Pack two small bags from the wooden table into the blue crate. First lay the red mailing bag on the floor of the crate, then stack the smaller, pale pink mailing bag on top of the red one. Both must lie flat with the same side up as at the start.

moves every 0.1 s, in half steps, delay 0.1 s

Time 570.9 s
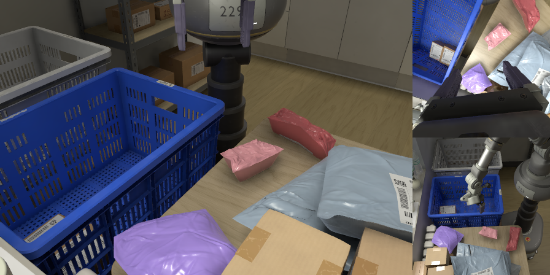C535 R502552394500600500599500512094e507428448

hold
R506504507
R514514515498498500500
R527528531492494500500
R543544546485488497500
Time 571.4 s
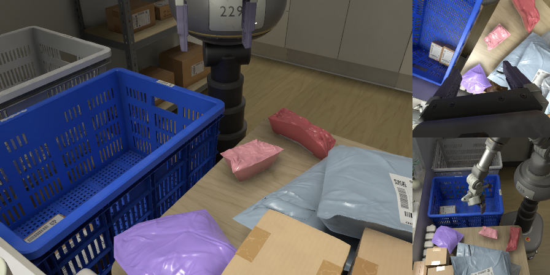C535 R503553395500600499599500513094e507428448

R557560553479482496500
R569574554474476493500
R578582548472472492500
R581586544469472490500
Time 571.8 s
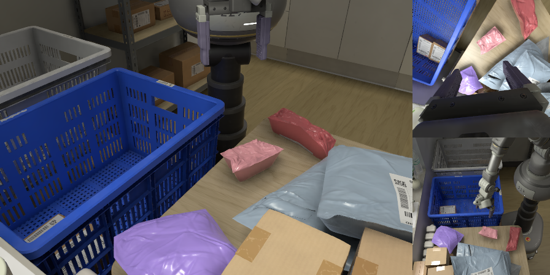C535 R513563404503599487597500523094e509428447

R582584547469472488500
R578582559469474488500
R575580572471474488500
R571576581473476488500
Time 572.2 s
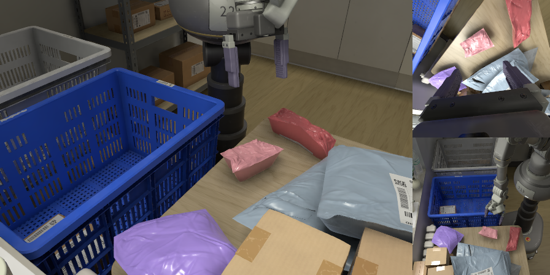C535 R526578412511595471592500538094e512437440

R568574587477478487500
R567570590477478487500
R563570591479480486500
R560568587479480486500
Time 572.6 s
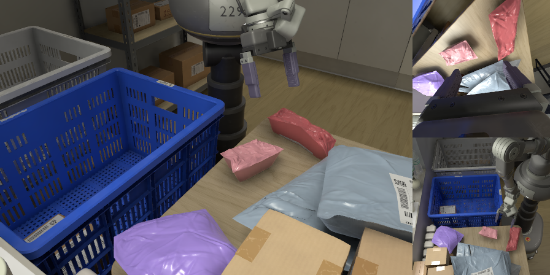C535 R538590426522589461587500550094e516453430

R554562578483482487500
R547556565485486489500
R539546549488488490500
R530538532
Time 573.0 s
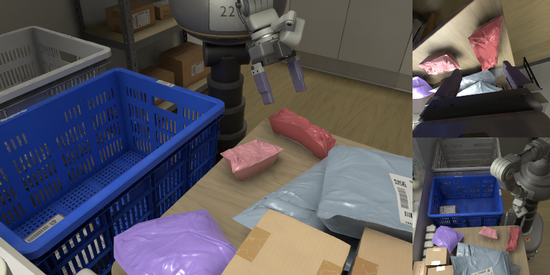C535 R546601438532583455581500558094e522476423

R518526518495494497500
R510514510
hold
R502502502500500498500
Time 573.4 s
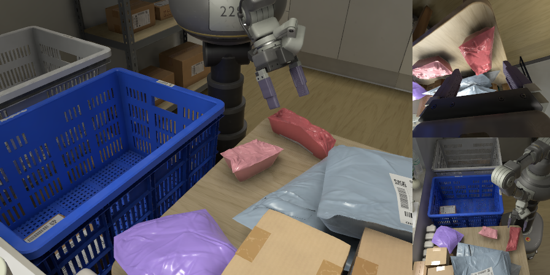C535 R550605441535581453579501561094e525487422

R500500500
hold
hold
R505508493498500498500
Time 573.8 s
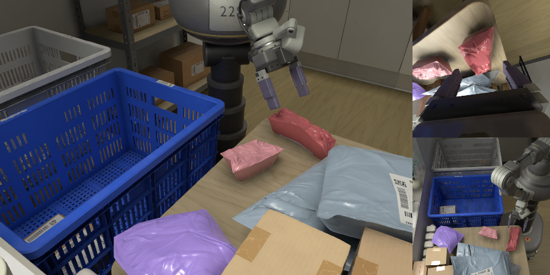C535 R550605441536581453579500561094e524487422

R511520485495500497500
R519538475492500493500
R526548468490500492500
R527554465488500490500
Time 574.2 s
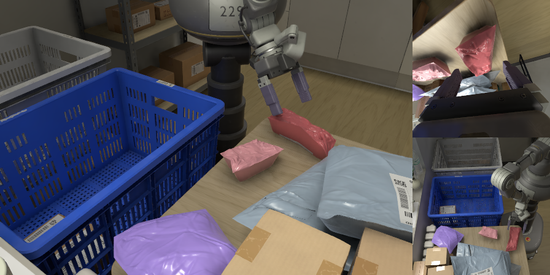C535 R552609439538579451579500561094e524491422

R527554465488502490500
R524548470488502490500
R519540473490500492500
R514530481493500495500
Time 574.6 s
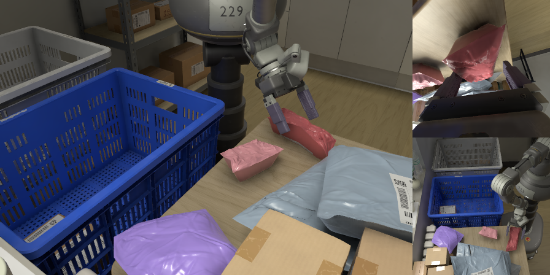C535 R556618433541573445580500560094e525501423

R511522485495500497500
hold
R503506495498500498500
hold
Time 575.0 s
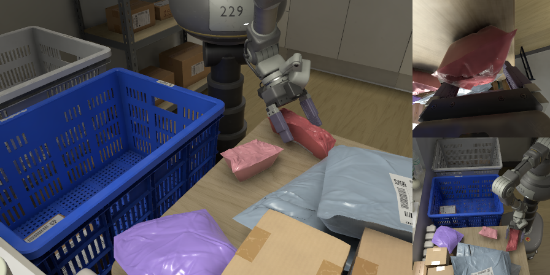C535 R558622431543571444580500560094e525506424

R500500500500500500460
R500500500500500500460
R500500500500500500460
R500500500500500500460
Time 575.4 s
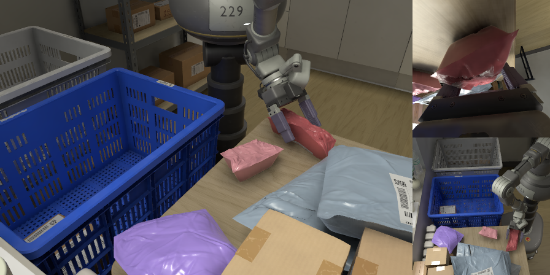C535 R558622431543570443580500560075e525506424

hold
hold
hold
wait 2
R500484500
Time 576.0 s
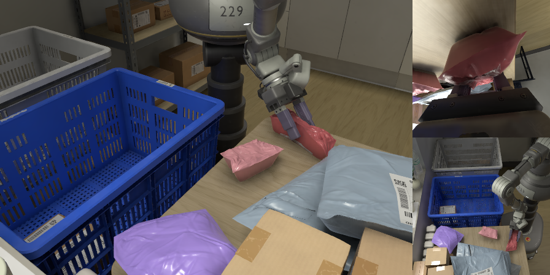C535 R558622431543570443580500560046e525506424

R500468500
R500444500
R500430500
R500430500
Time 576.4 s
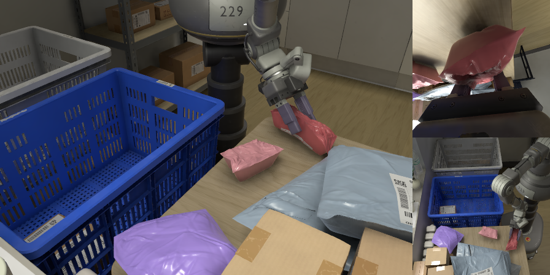C535 R558616431543570443580500560046e525503423

R500440500
R500462500
hold
hold
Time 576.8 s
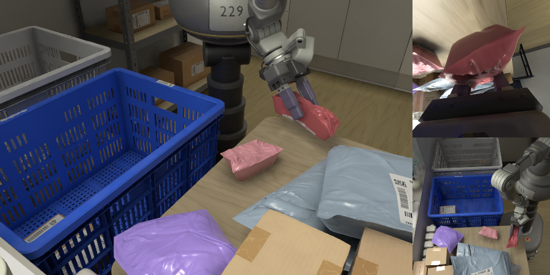C535 R558607430543570443580500560046e525493422

hold
R500498502
hold
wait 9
R496484499
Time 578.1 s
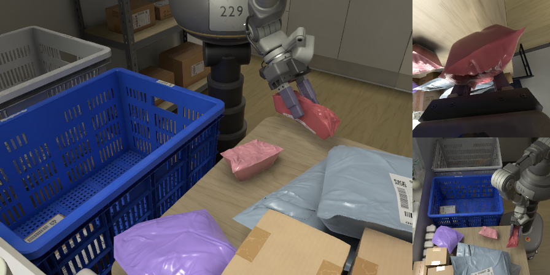C535 R558607431543570443580500560046e525492422

R489466494500502500500
R466444487500508500500
R440432480500514500500
R412430474500520500500
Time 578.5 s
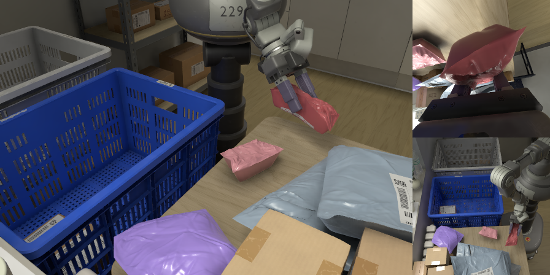C535 R555601429542570442581500559046e523488422

R392434473498524500500
R375446472498526500500e402440511
R367458474498528500500e397450515
R362470477500528500500e398462520
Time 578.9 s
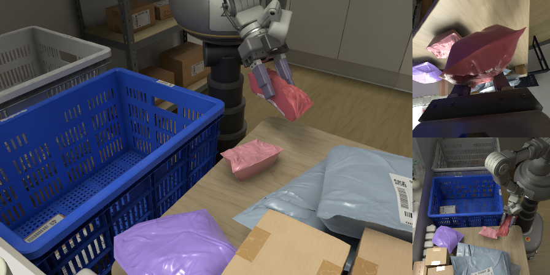C535 R537591425533570437588500547046e511475423

R358478480500530500500e405468523
R357488484500530500500
R356498487500530500500
R357508491500530500500
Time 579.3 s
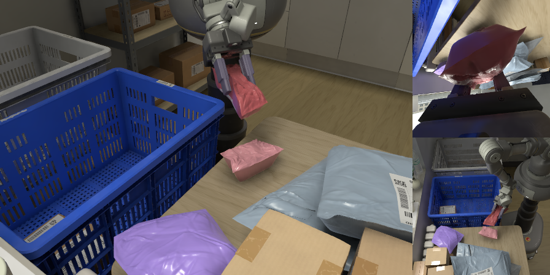C535 R514587422523570433595500532046e495469427

R357516493500532500500
R357524495500532500500
R358532498500532500500
R361540502500532502500
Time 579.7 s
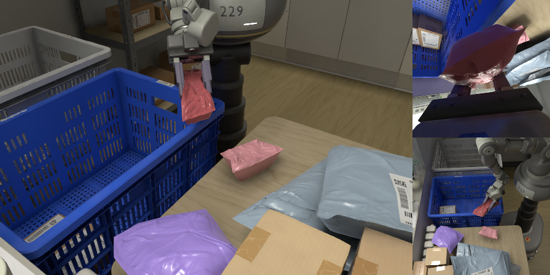C535 R490590421511570430599499515046e480470431

R364548503500532502500
R368556505500534502500
R373564508500534500500
R377572509500534500500
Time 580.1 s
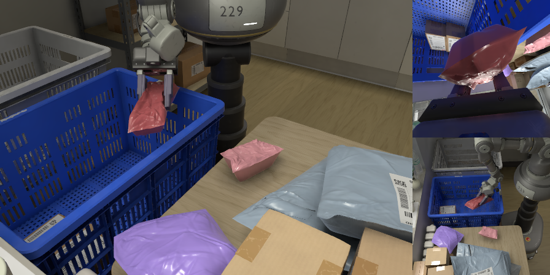C535 R468599421498570429600500496046e468476436

R381580510500534502500
R390588510500534502500
R396594511500532502500
R404602511500532502500
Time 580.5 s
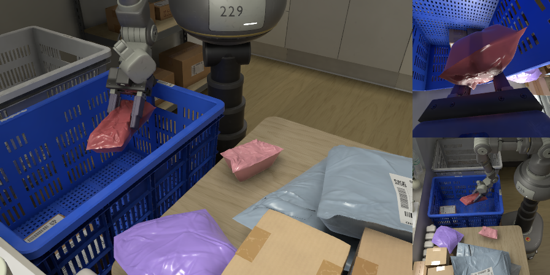C535 R448612422484570431597500477046e459487441

R410608512500532500500
R421614511500532500500
R428618510500532500500
R441624509500530502500
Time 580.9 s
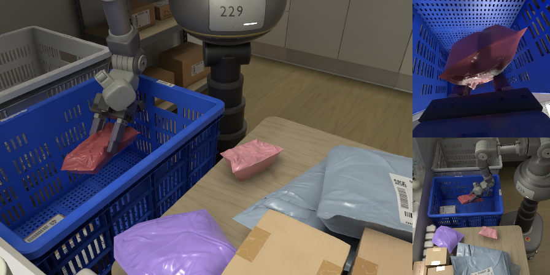C535 R433630424472570435592500461046e453504447

R450626507500528502500
R462622506500524502500
R475610506500518500500
R485590505500512500500
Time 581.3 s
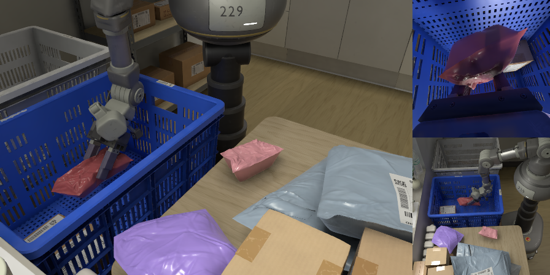C535 R424651425462570439585500447046e454524453

R495568503
R500540500500504500500
R502520500
hold
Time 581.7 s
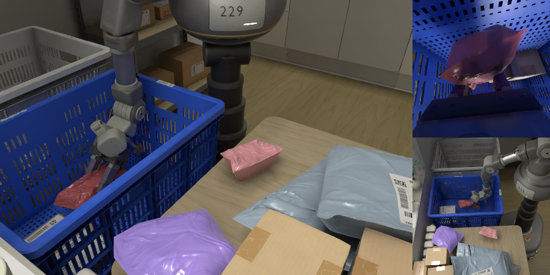C535 R423662426460570441583500444046e457537459

hold
hold
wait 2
R500504500
R500516500e503518495
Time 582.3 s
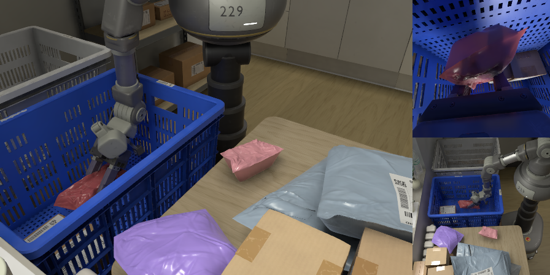C535 R423662426460570441582500443046e458537459

R500534500e503536495
R500550500e502550498
R500554500e500554498
R500546500e500548498
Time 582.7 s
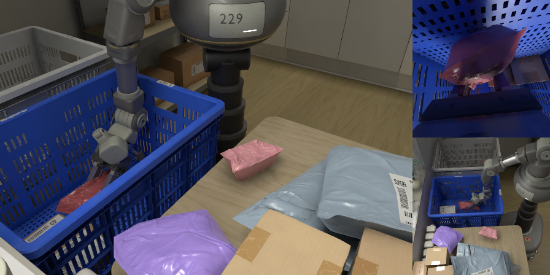C535 R423669426460570441582500443046e458542459

R500530500e500530498
Re500514498
hold
hold
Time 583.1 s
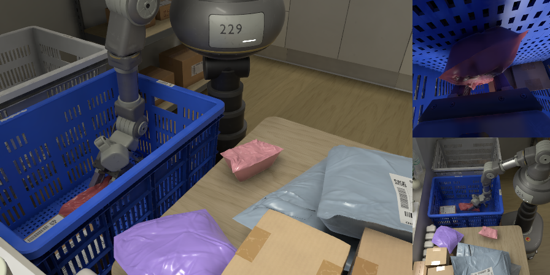C535 R423673426460570441582500443046e458548459

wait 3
R500500500500500500540
R500500500500500500540
R500500500500500500540
R500500500500500500540
R500500500500500502540
R500500500500500502533
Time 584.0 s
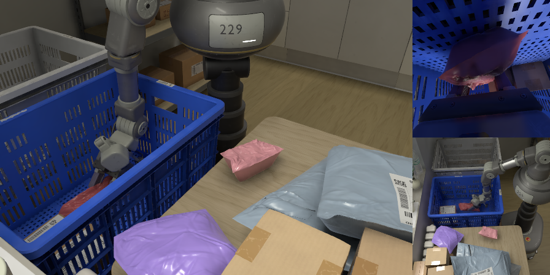C535 R423674426460570441582500443061e458549459

hold
hold
hold
hold
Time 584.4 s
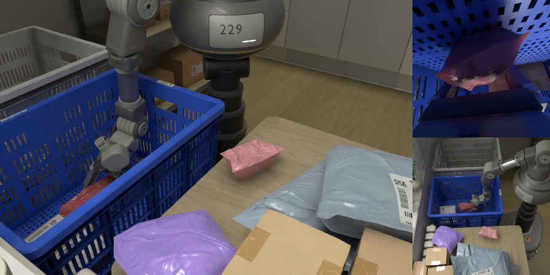C535 R423674426459570441583500444094e458549458

hold
R502488502
R502470502
R504442501
R507416503
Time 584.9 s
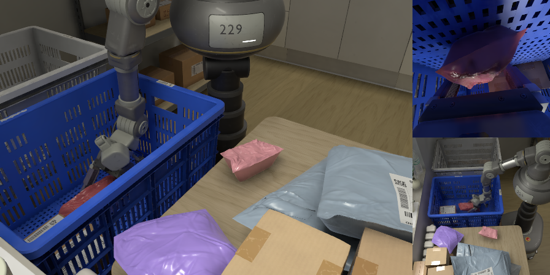C535 R423672426459570441582500443094e458547457

R513392501502502498500
R520376498
R529368494
R537368492502504500500
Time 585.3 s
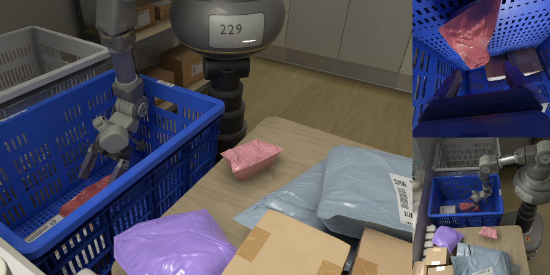C535 R425656426459571442582500443094e454531451

R545370490
R555372488502506500500
R567378487502506498500
R575384488503506497500
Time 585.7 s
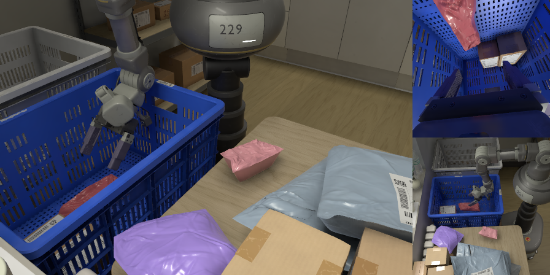C535 R432635425458571444581500441094e456509444

R585392487503508497500
R594398488503508497500
R602406490503508497500e562406476
R610412490503508497500
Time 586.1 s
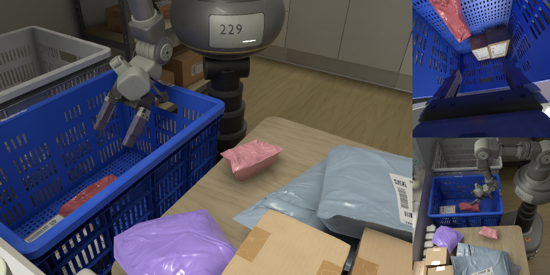C535 R445616423457573447578500437094e464491438

R615422493503510497500
R621430494503510497500
R626440495503510497500
R630448494503510497500
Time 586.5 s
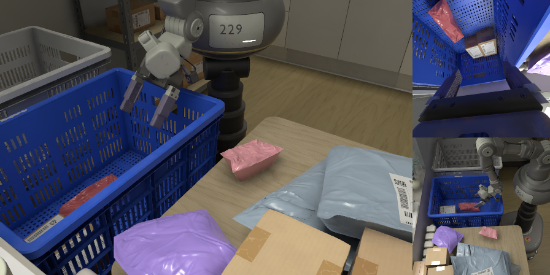C535 R463603421456575450575500433094e476477434

R634456495503512497500e600458480
R636464495505512497500
R636474493505512497500
R638484492505510497500
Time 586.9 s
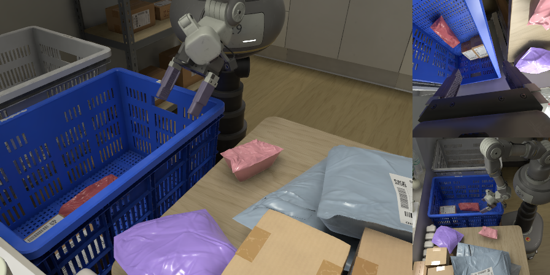C535 R485595420454576455570500429094e492469431

R639496488503510495500e595498487
R638506484503512495500e587512487
R633522479505512495500
R623534473505512495500
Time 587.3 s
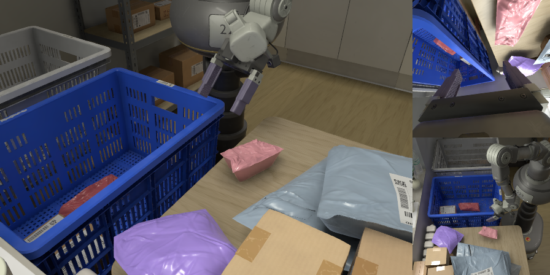C535 R508593418453578459565500424094e509468429

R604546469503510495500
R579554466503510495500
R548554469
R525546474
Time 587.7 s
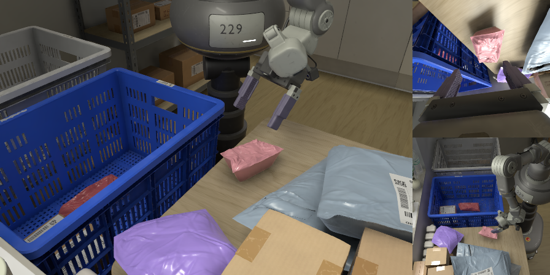C535 R526600413452580464560501420094e521476426

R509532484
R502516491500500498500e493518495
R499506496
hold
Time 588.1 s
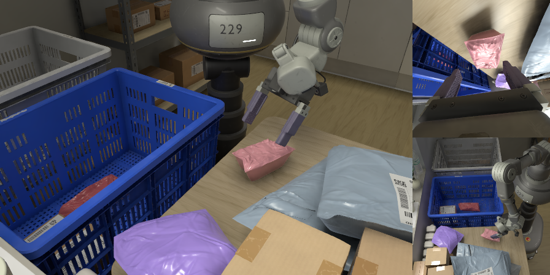C535 R529606410452581466559501419094e523482424

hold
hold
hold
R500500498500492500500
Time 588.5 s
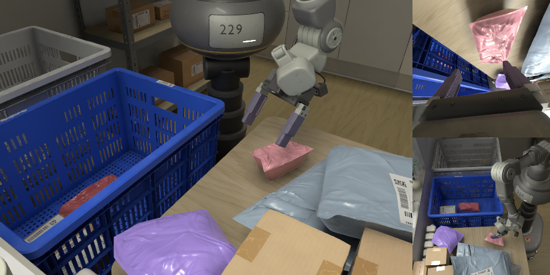C535 R529607409452581466559501419094e522482424

R501500496500482500500
R500500492498470498500
R499500488498460498500
R499500488498454498500
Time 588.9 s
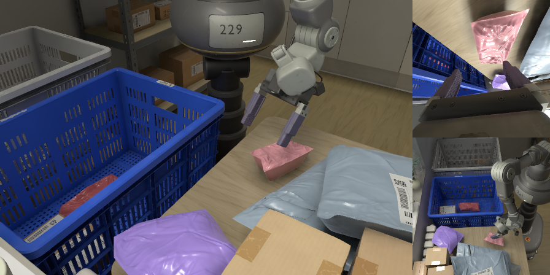C535 R529607409456581462565500424094e522482424

R501500487498452498500
R502500489498452498500
R504500489500452498500e473496500
R502500489500452498500
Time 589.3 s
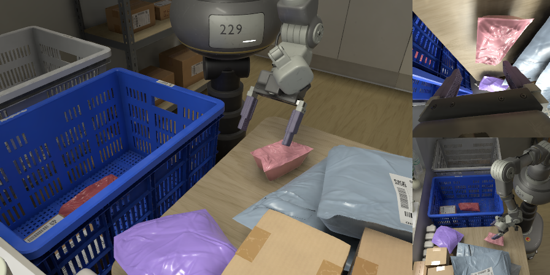C535 R529607406468581450583499444094e520480425

R504500489499452496500
R502500489499454496500
R502500491499454496500
R502500491500452498500
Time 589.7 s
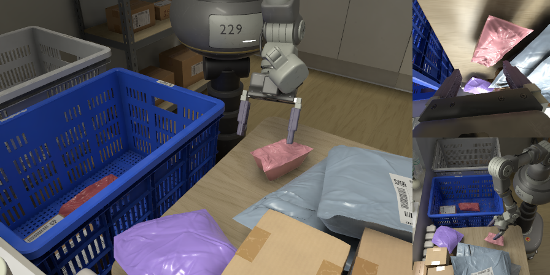C535 R529607404484581443595498469094e515479425

R502500491498452498500
R505500493499452496500
R503500495499452496500
R503500495499452496500
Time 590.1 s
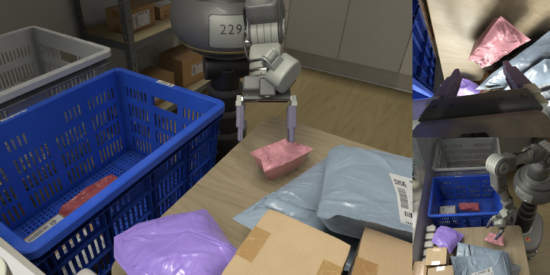C535 R530607403500581441600496496094e509479425

R503500495500452498500
R503500493502454498500
R503500493502452498500
R501500496501452496500
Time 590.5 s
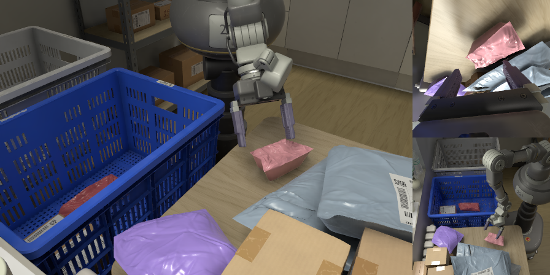C535 R530607402518580443597495523094e502478426

R501500496499452496500
R502498498500452498500
R502498498502452498500
R502500498502452498500
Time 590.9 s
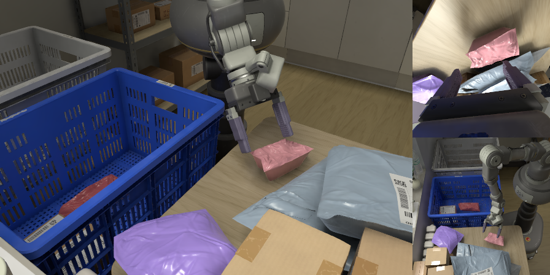C535 R531607401534580451587494549094e493478428

R500500498502452498500
R500500498502452498500
R502500500502454498500e394532538
R500502502502454498500e372556551
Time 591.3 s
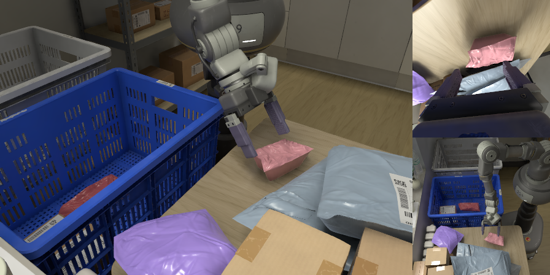C535 R531607401547580462570492571094e482479431

R503506505503456497500
R498502498500458498500e299672630
R487496488498460498500
R487490487497458497500
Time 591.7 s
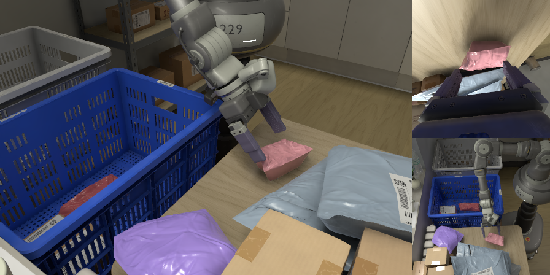C535 R532609402555580478549489586094e457494443

R495494495501454496500e455622565
R500498500501452496500
R501502504501452496500
R499502504502452498500
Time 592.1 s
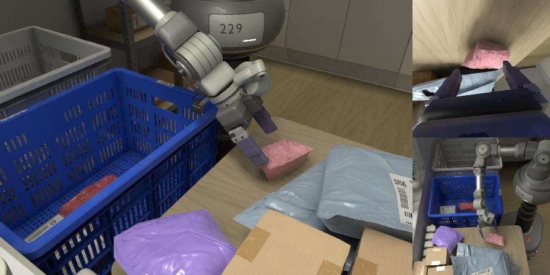C535 R530608400560580492526490596094e445517456

R501504504503452497500
R500506502503452497500
R501508504503452497500
R501510504503452495500
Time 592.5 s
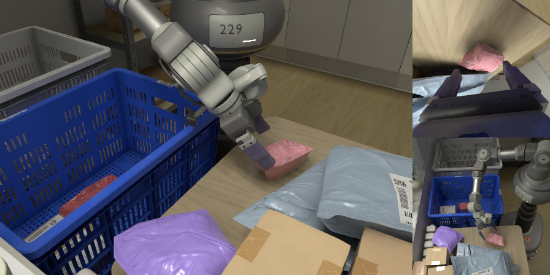C535 R530609401561579510499488599094e448524455

R501512506503454495500e542526468
R506520511505458493500e545528470
R516534515504464491500e546528469
R525544519505476487500e545526472
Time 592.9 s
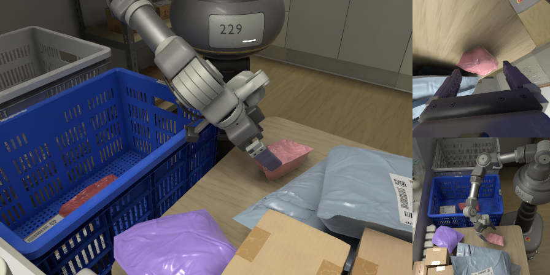C535 R530611402558576527473487595094e455528449

R531548522507488486500e537528482
R529544520505496487500e528524490
R524534515504500489500e521522493
R517524511503502493500e512512497
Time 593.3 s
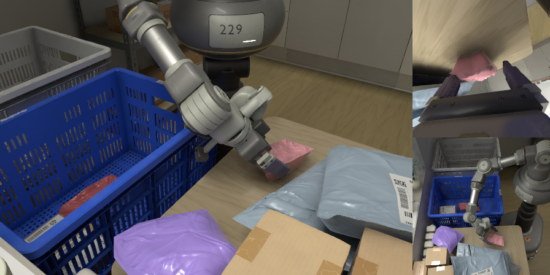C535 R535618405561571536462486591094e462533446

hold
hold
R500500500500500500460
R500500500500500500460
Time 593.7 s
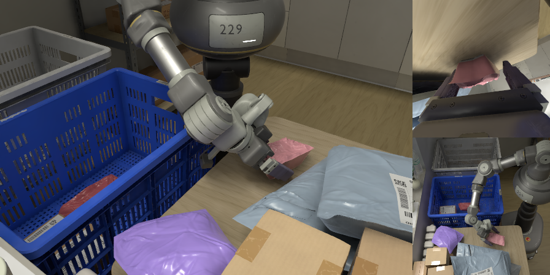C535 R537622406563568536462487591094e463535445

R500500500500500500460
hold
hold
R500498500500500500472
hold
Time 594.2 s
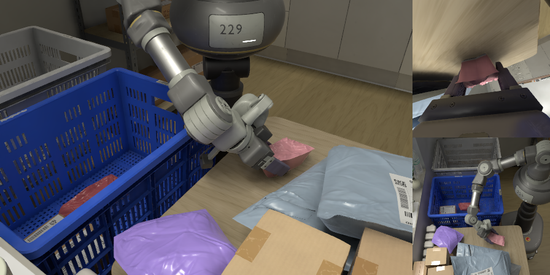C535 R537622406563568536462487591055e463535445

hold
hold
hold
hold
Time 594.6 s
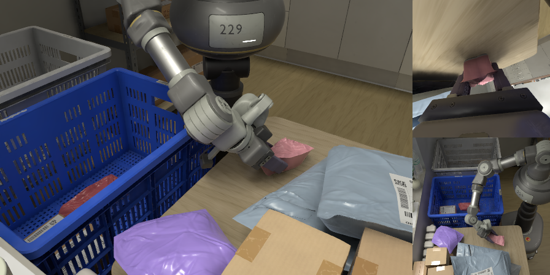C535 R537621406563568536462487591047e463535445

hold
hold
R500486502e497480495
R500470502e492460490
R500448500
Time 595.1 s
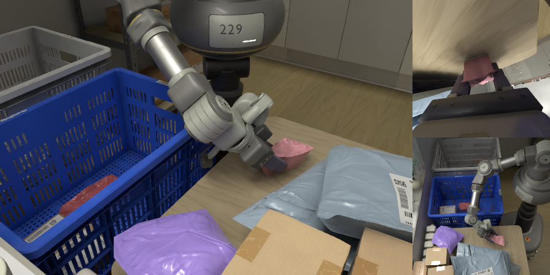C535 R537620406563568536462487591047e463534445

R500454500
hold
hold
hold
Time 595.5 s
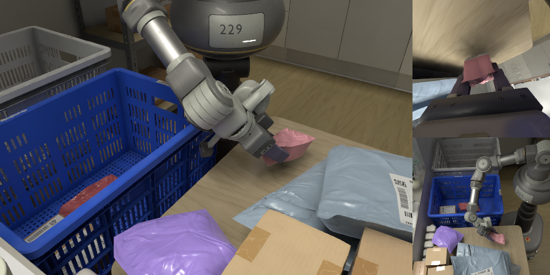C535 R537614406563569536462487591047e461527444

hold
R500500500
hold
R500506500
R500516502
R500526502
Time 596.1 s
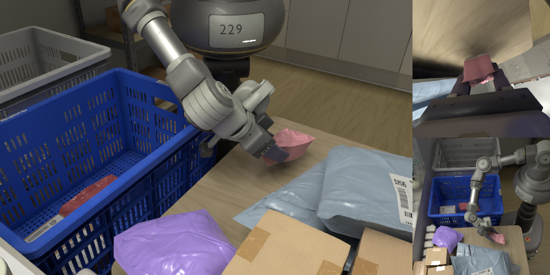C535 R537615406563568536462487591047e461527444

R500532502
R500530500
R500524500500500500540
R500516500500500500540
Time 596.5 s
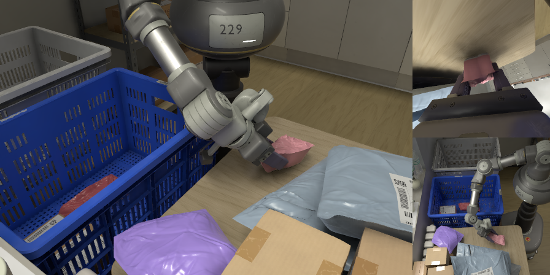C535 R537619406563568537462487591047e463530444

R500510500500500500540
R500504500500500500540
hold
hold
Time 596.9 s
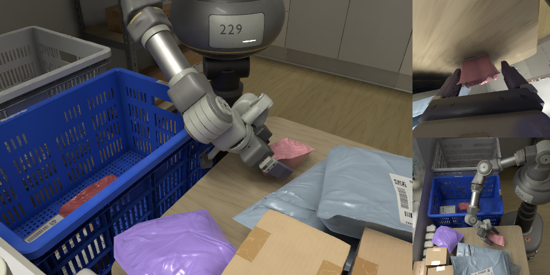C535 R537621406563568537462487591087e464532444

hold
hold
hold
hold
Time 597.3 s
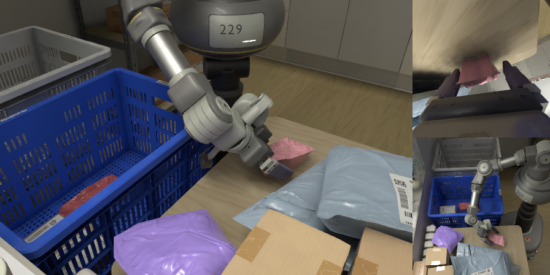C535 R537621406563568537462487591094e464532444

hold
R505500505
R514500509
R524500515
R531500522
R531500522
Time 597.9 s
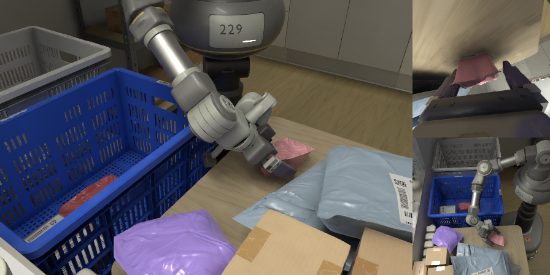C535 R539621408563568537462486591094e464532443

R527500519
R519500512
hold
hold
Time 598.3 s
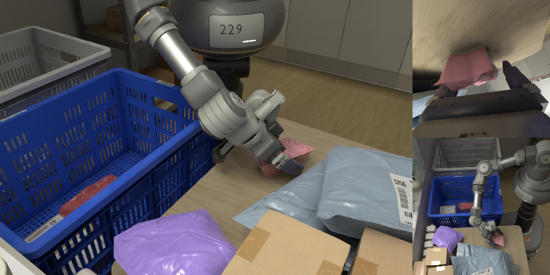C535 R543622411563568537462486591094e464532443

R500500500
hold
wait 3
R497500495
R491498488500500500460
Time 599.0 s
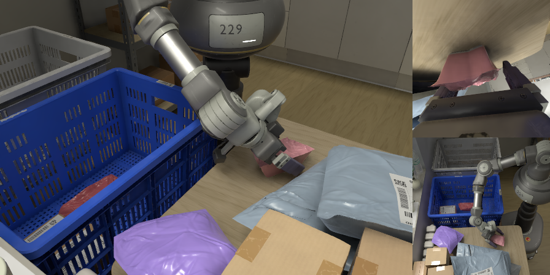C535 R544622411563568537462487591094e464532443

R492498490500500500460
R494498493500500500460
R500500498
hold
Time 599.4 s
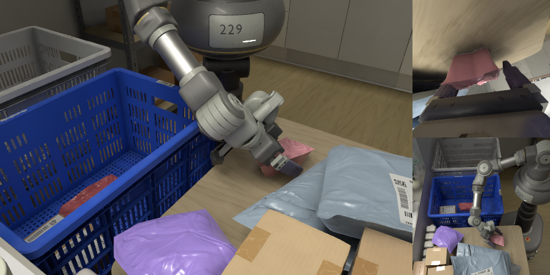C535 R542621409563568537462487591093e465532443

R500500500500500500464
hold
hold
hold
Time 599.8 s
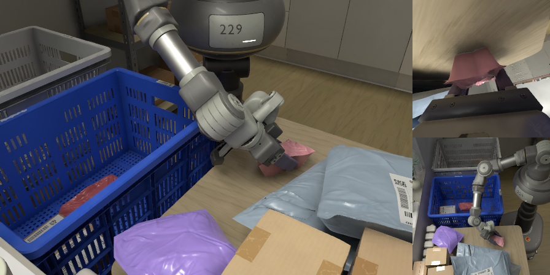C535 R542622409563568537462487591054e465532443

hold
hold
hold
hold
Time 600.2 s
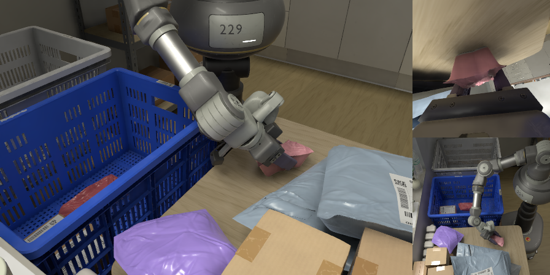C535 R542622409563568537462487591048e465532443

hold
R500486502
R500470500
R500446500
R500430500e476454501
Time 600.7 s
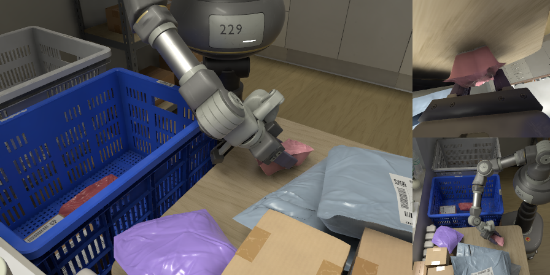C535 R542620409563568537462486591048e464530443

R500428500e476454503
R500440502e482464502
R500460502500500500500e486474503
hold
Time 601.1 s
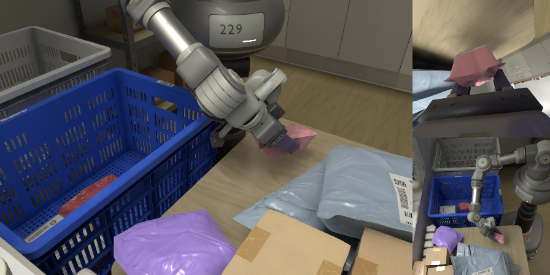C535 R543609409563568536462487591048e461523443

hold
hold
hold
hold
hold
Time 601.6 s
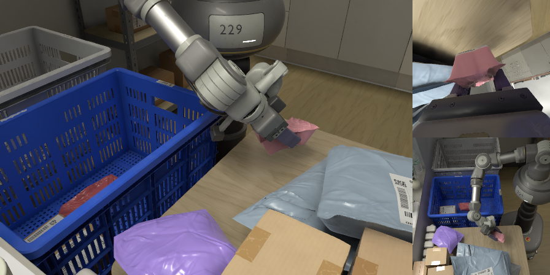C535 R542607409563568536462487592048e460521443

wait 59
R494486501500504500500
R484472501500510500500
R468456505500522500500
R453448508500532500500
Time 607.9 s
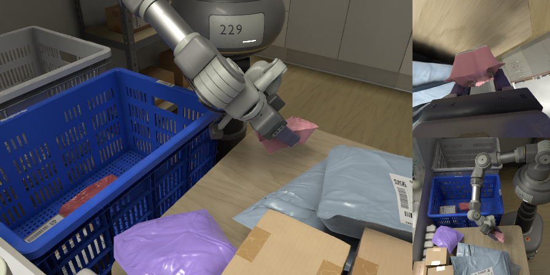C535 R542605409564568535464487592048e458520444

R439444509500540500500
R429446512500544500500
R423450513500546500500
R419456514502546500500
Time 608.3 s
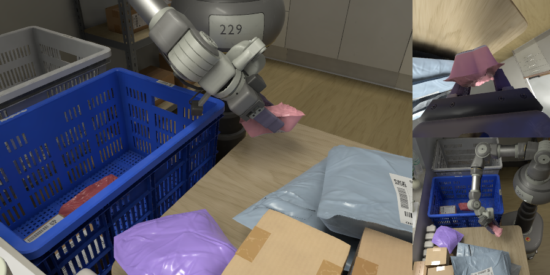C535 R533596410569569521484487598048e446511454

R417462512502546498500e433460597
R415466513500546498500e438466602
R411474515500546500500
R409478516500546500500
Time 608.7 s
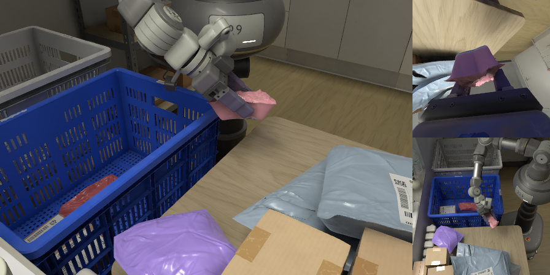C535 R519590412573568502510487599047e435504469

R407488514500548500500
R405494515500548500500
R403502515500548500500
R401510516500546500500
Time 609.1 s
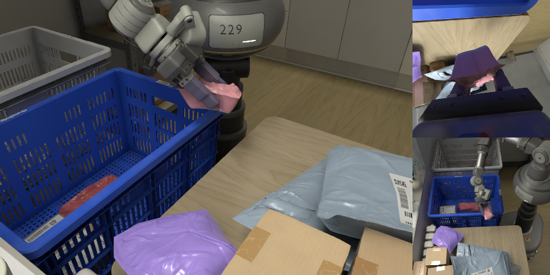C535 R504587415570569482537487592047e428498486

R399520514500546500500
R399528514500548500500
R399538514500548500500
R401546514500548500500
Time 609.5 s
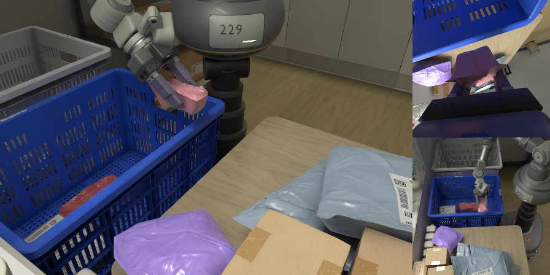C535 R487590417563568464560487579047e424498501

R403556513500548500500
R404562511500548500500
R408568510500548500500
R411572507500548502500
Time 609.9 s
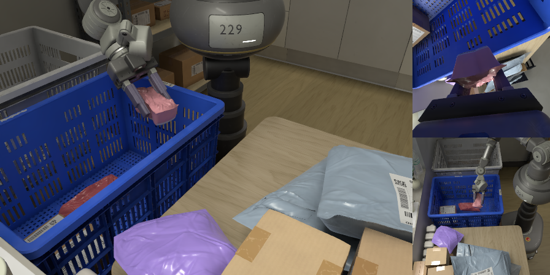C535 R471598420551568448579486560047e423504512

R415574506500548502500
R421574505500548502500
R424574507500548500500
R428574506500548500500
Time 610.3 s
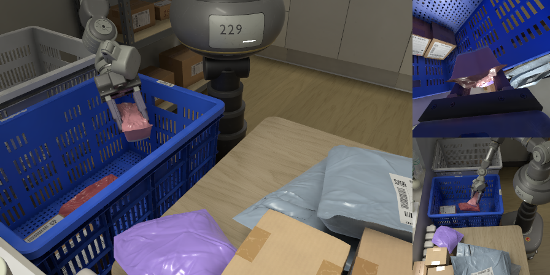C535 R456611421535568436592486536047e424512519

R431572503500548502500
R435570502500548502500
R437570502500548502500
R439570503500548502500
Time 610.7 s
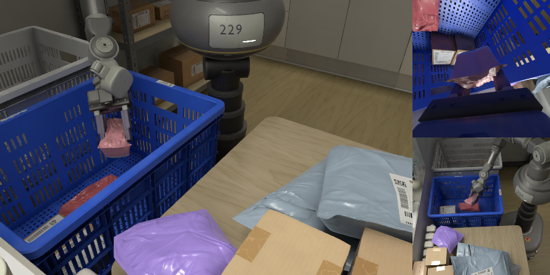C535 R445623421517568429599486510047e426522521

R441568503500548500500
R443568502500548500500
R445568502500548500500
R449568503500546502500
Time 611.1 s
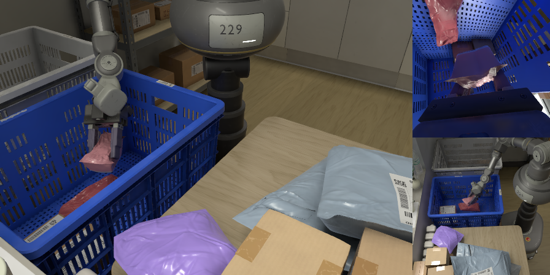C535 R435634422497568427598486483047e429532521

R453568502500544502500
R460566503500540502500
R466566501502536500500
R472564502502530500500e523546464
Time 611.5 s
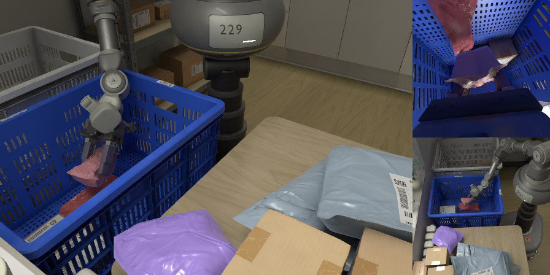C535 R426646422479568430590486459047e433542519

R478560501500524500500e520536459
R484554501500518500500e518530459
R490544500e515524466
R496534501e513518477
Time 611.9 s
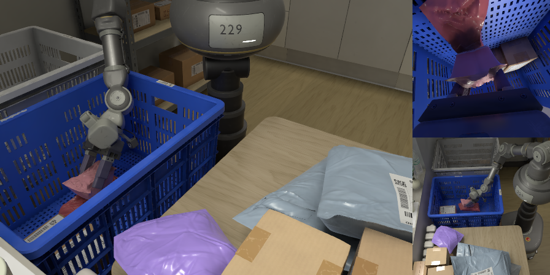C535 R422656423469569434583486446047e436549513

R498520500500502502500e507510486
hold
hold
hold
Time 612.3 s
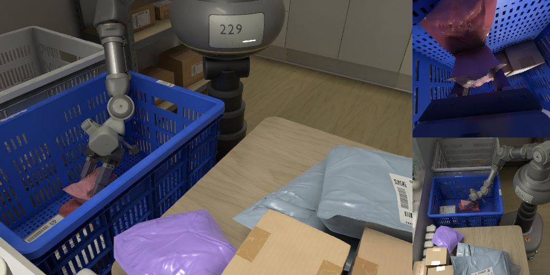C535 R421661423467568435582487444047e438552510

hold
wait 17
R500498500500500500540
R500498500500500500540
R500498500500500500540
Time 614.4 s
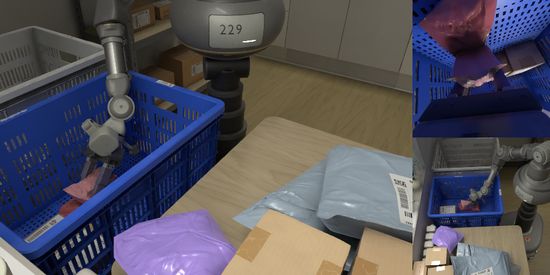C535 R421661423467568435582487444047e438552510

R500500500500500500540
R500500500500500500523
hold
hold
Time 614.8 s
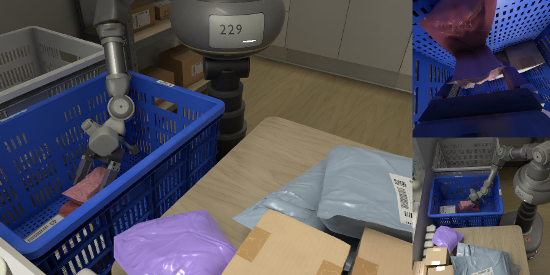C535 R421661423467569435582487444087e438551510

hold
R502496502
R503482503e487476495
R503462505e472450484
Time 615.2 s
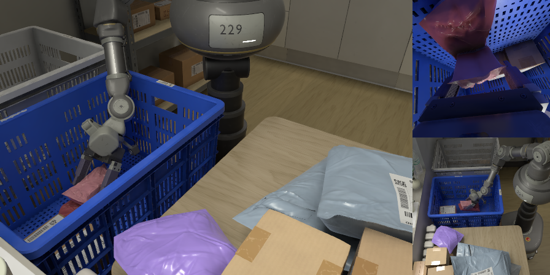C535 R422660423467569435582487444094e438551510

R506432507e458416475
R506408511e451396480
R509386514e452384494
R510376516e457380508
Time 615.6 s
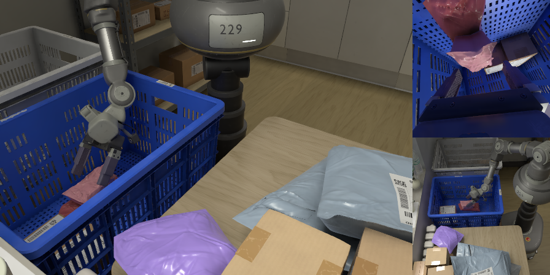C535 R422649424467568435582487444094e432540507

R512368516e463376510
R512368516e470378515
R512372516e477378517
R511382514e485392518
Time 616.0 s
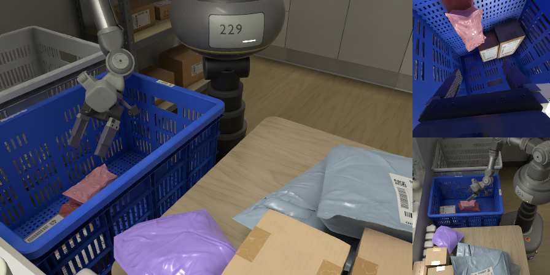C535 R424628427466568435582487444094e425520508

R509402512
R508426508
R503456505
R502478502
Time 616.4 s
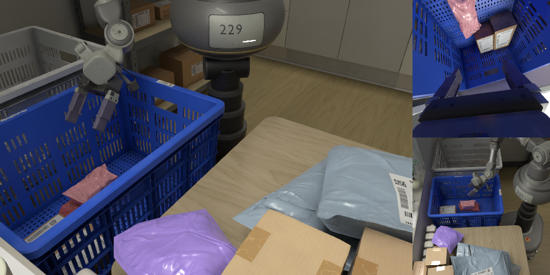C535 R426612429467569435582487444094e423504511

hold
hold
hold
hold
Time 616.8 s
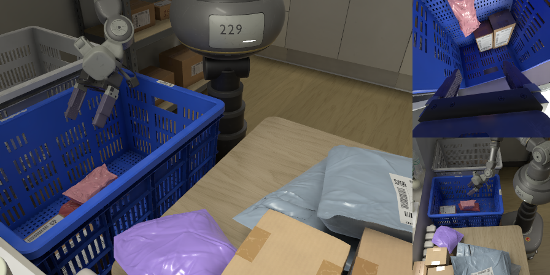C535 R426611429467569435582487444094e423502511

hold
hold
hold
hold
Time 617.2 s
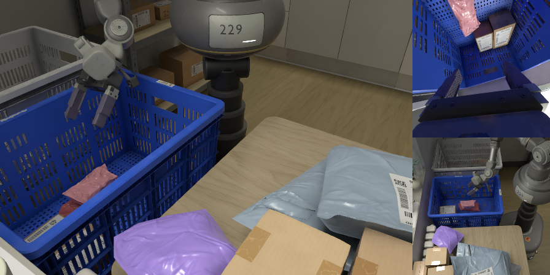C535 R426611429467568435582487444094e423502511

hold
hold
hold
hold
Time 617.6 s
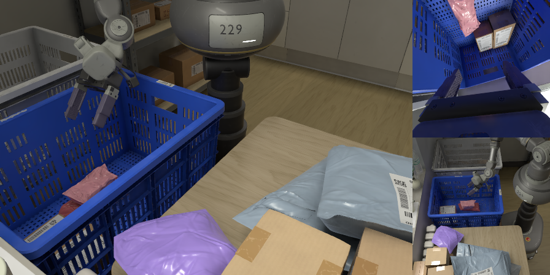C535 R426611429467568435582487444094e423502511

done
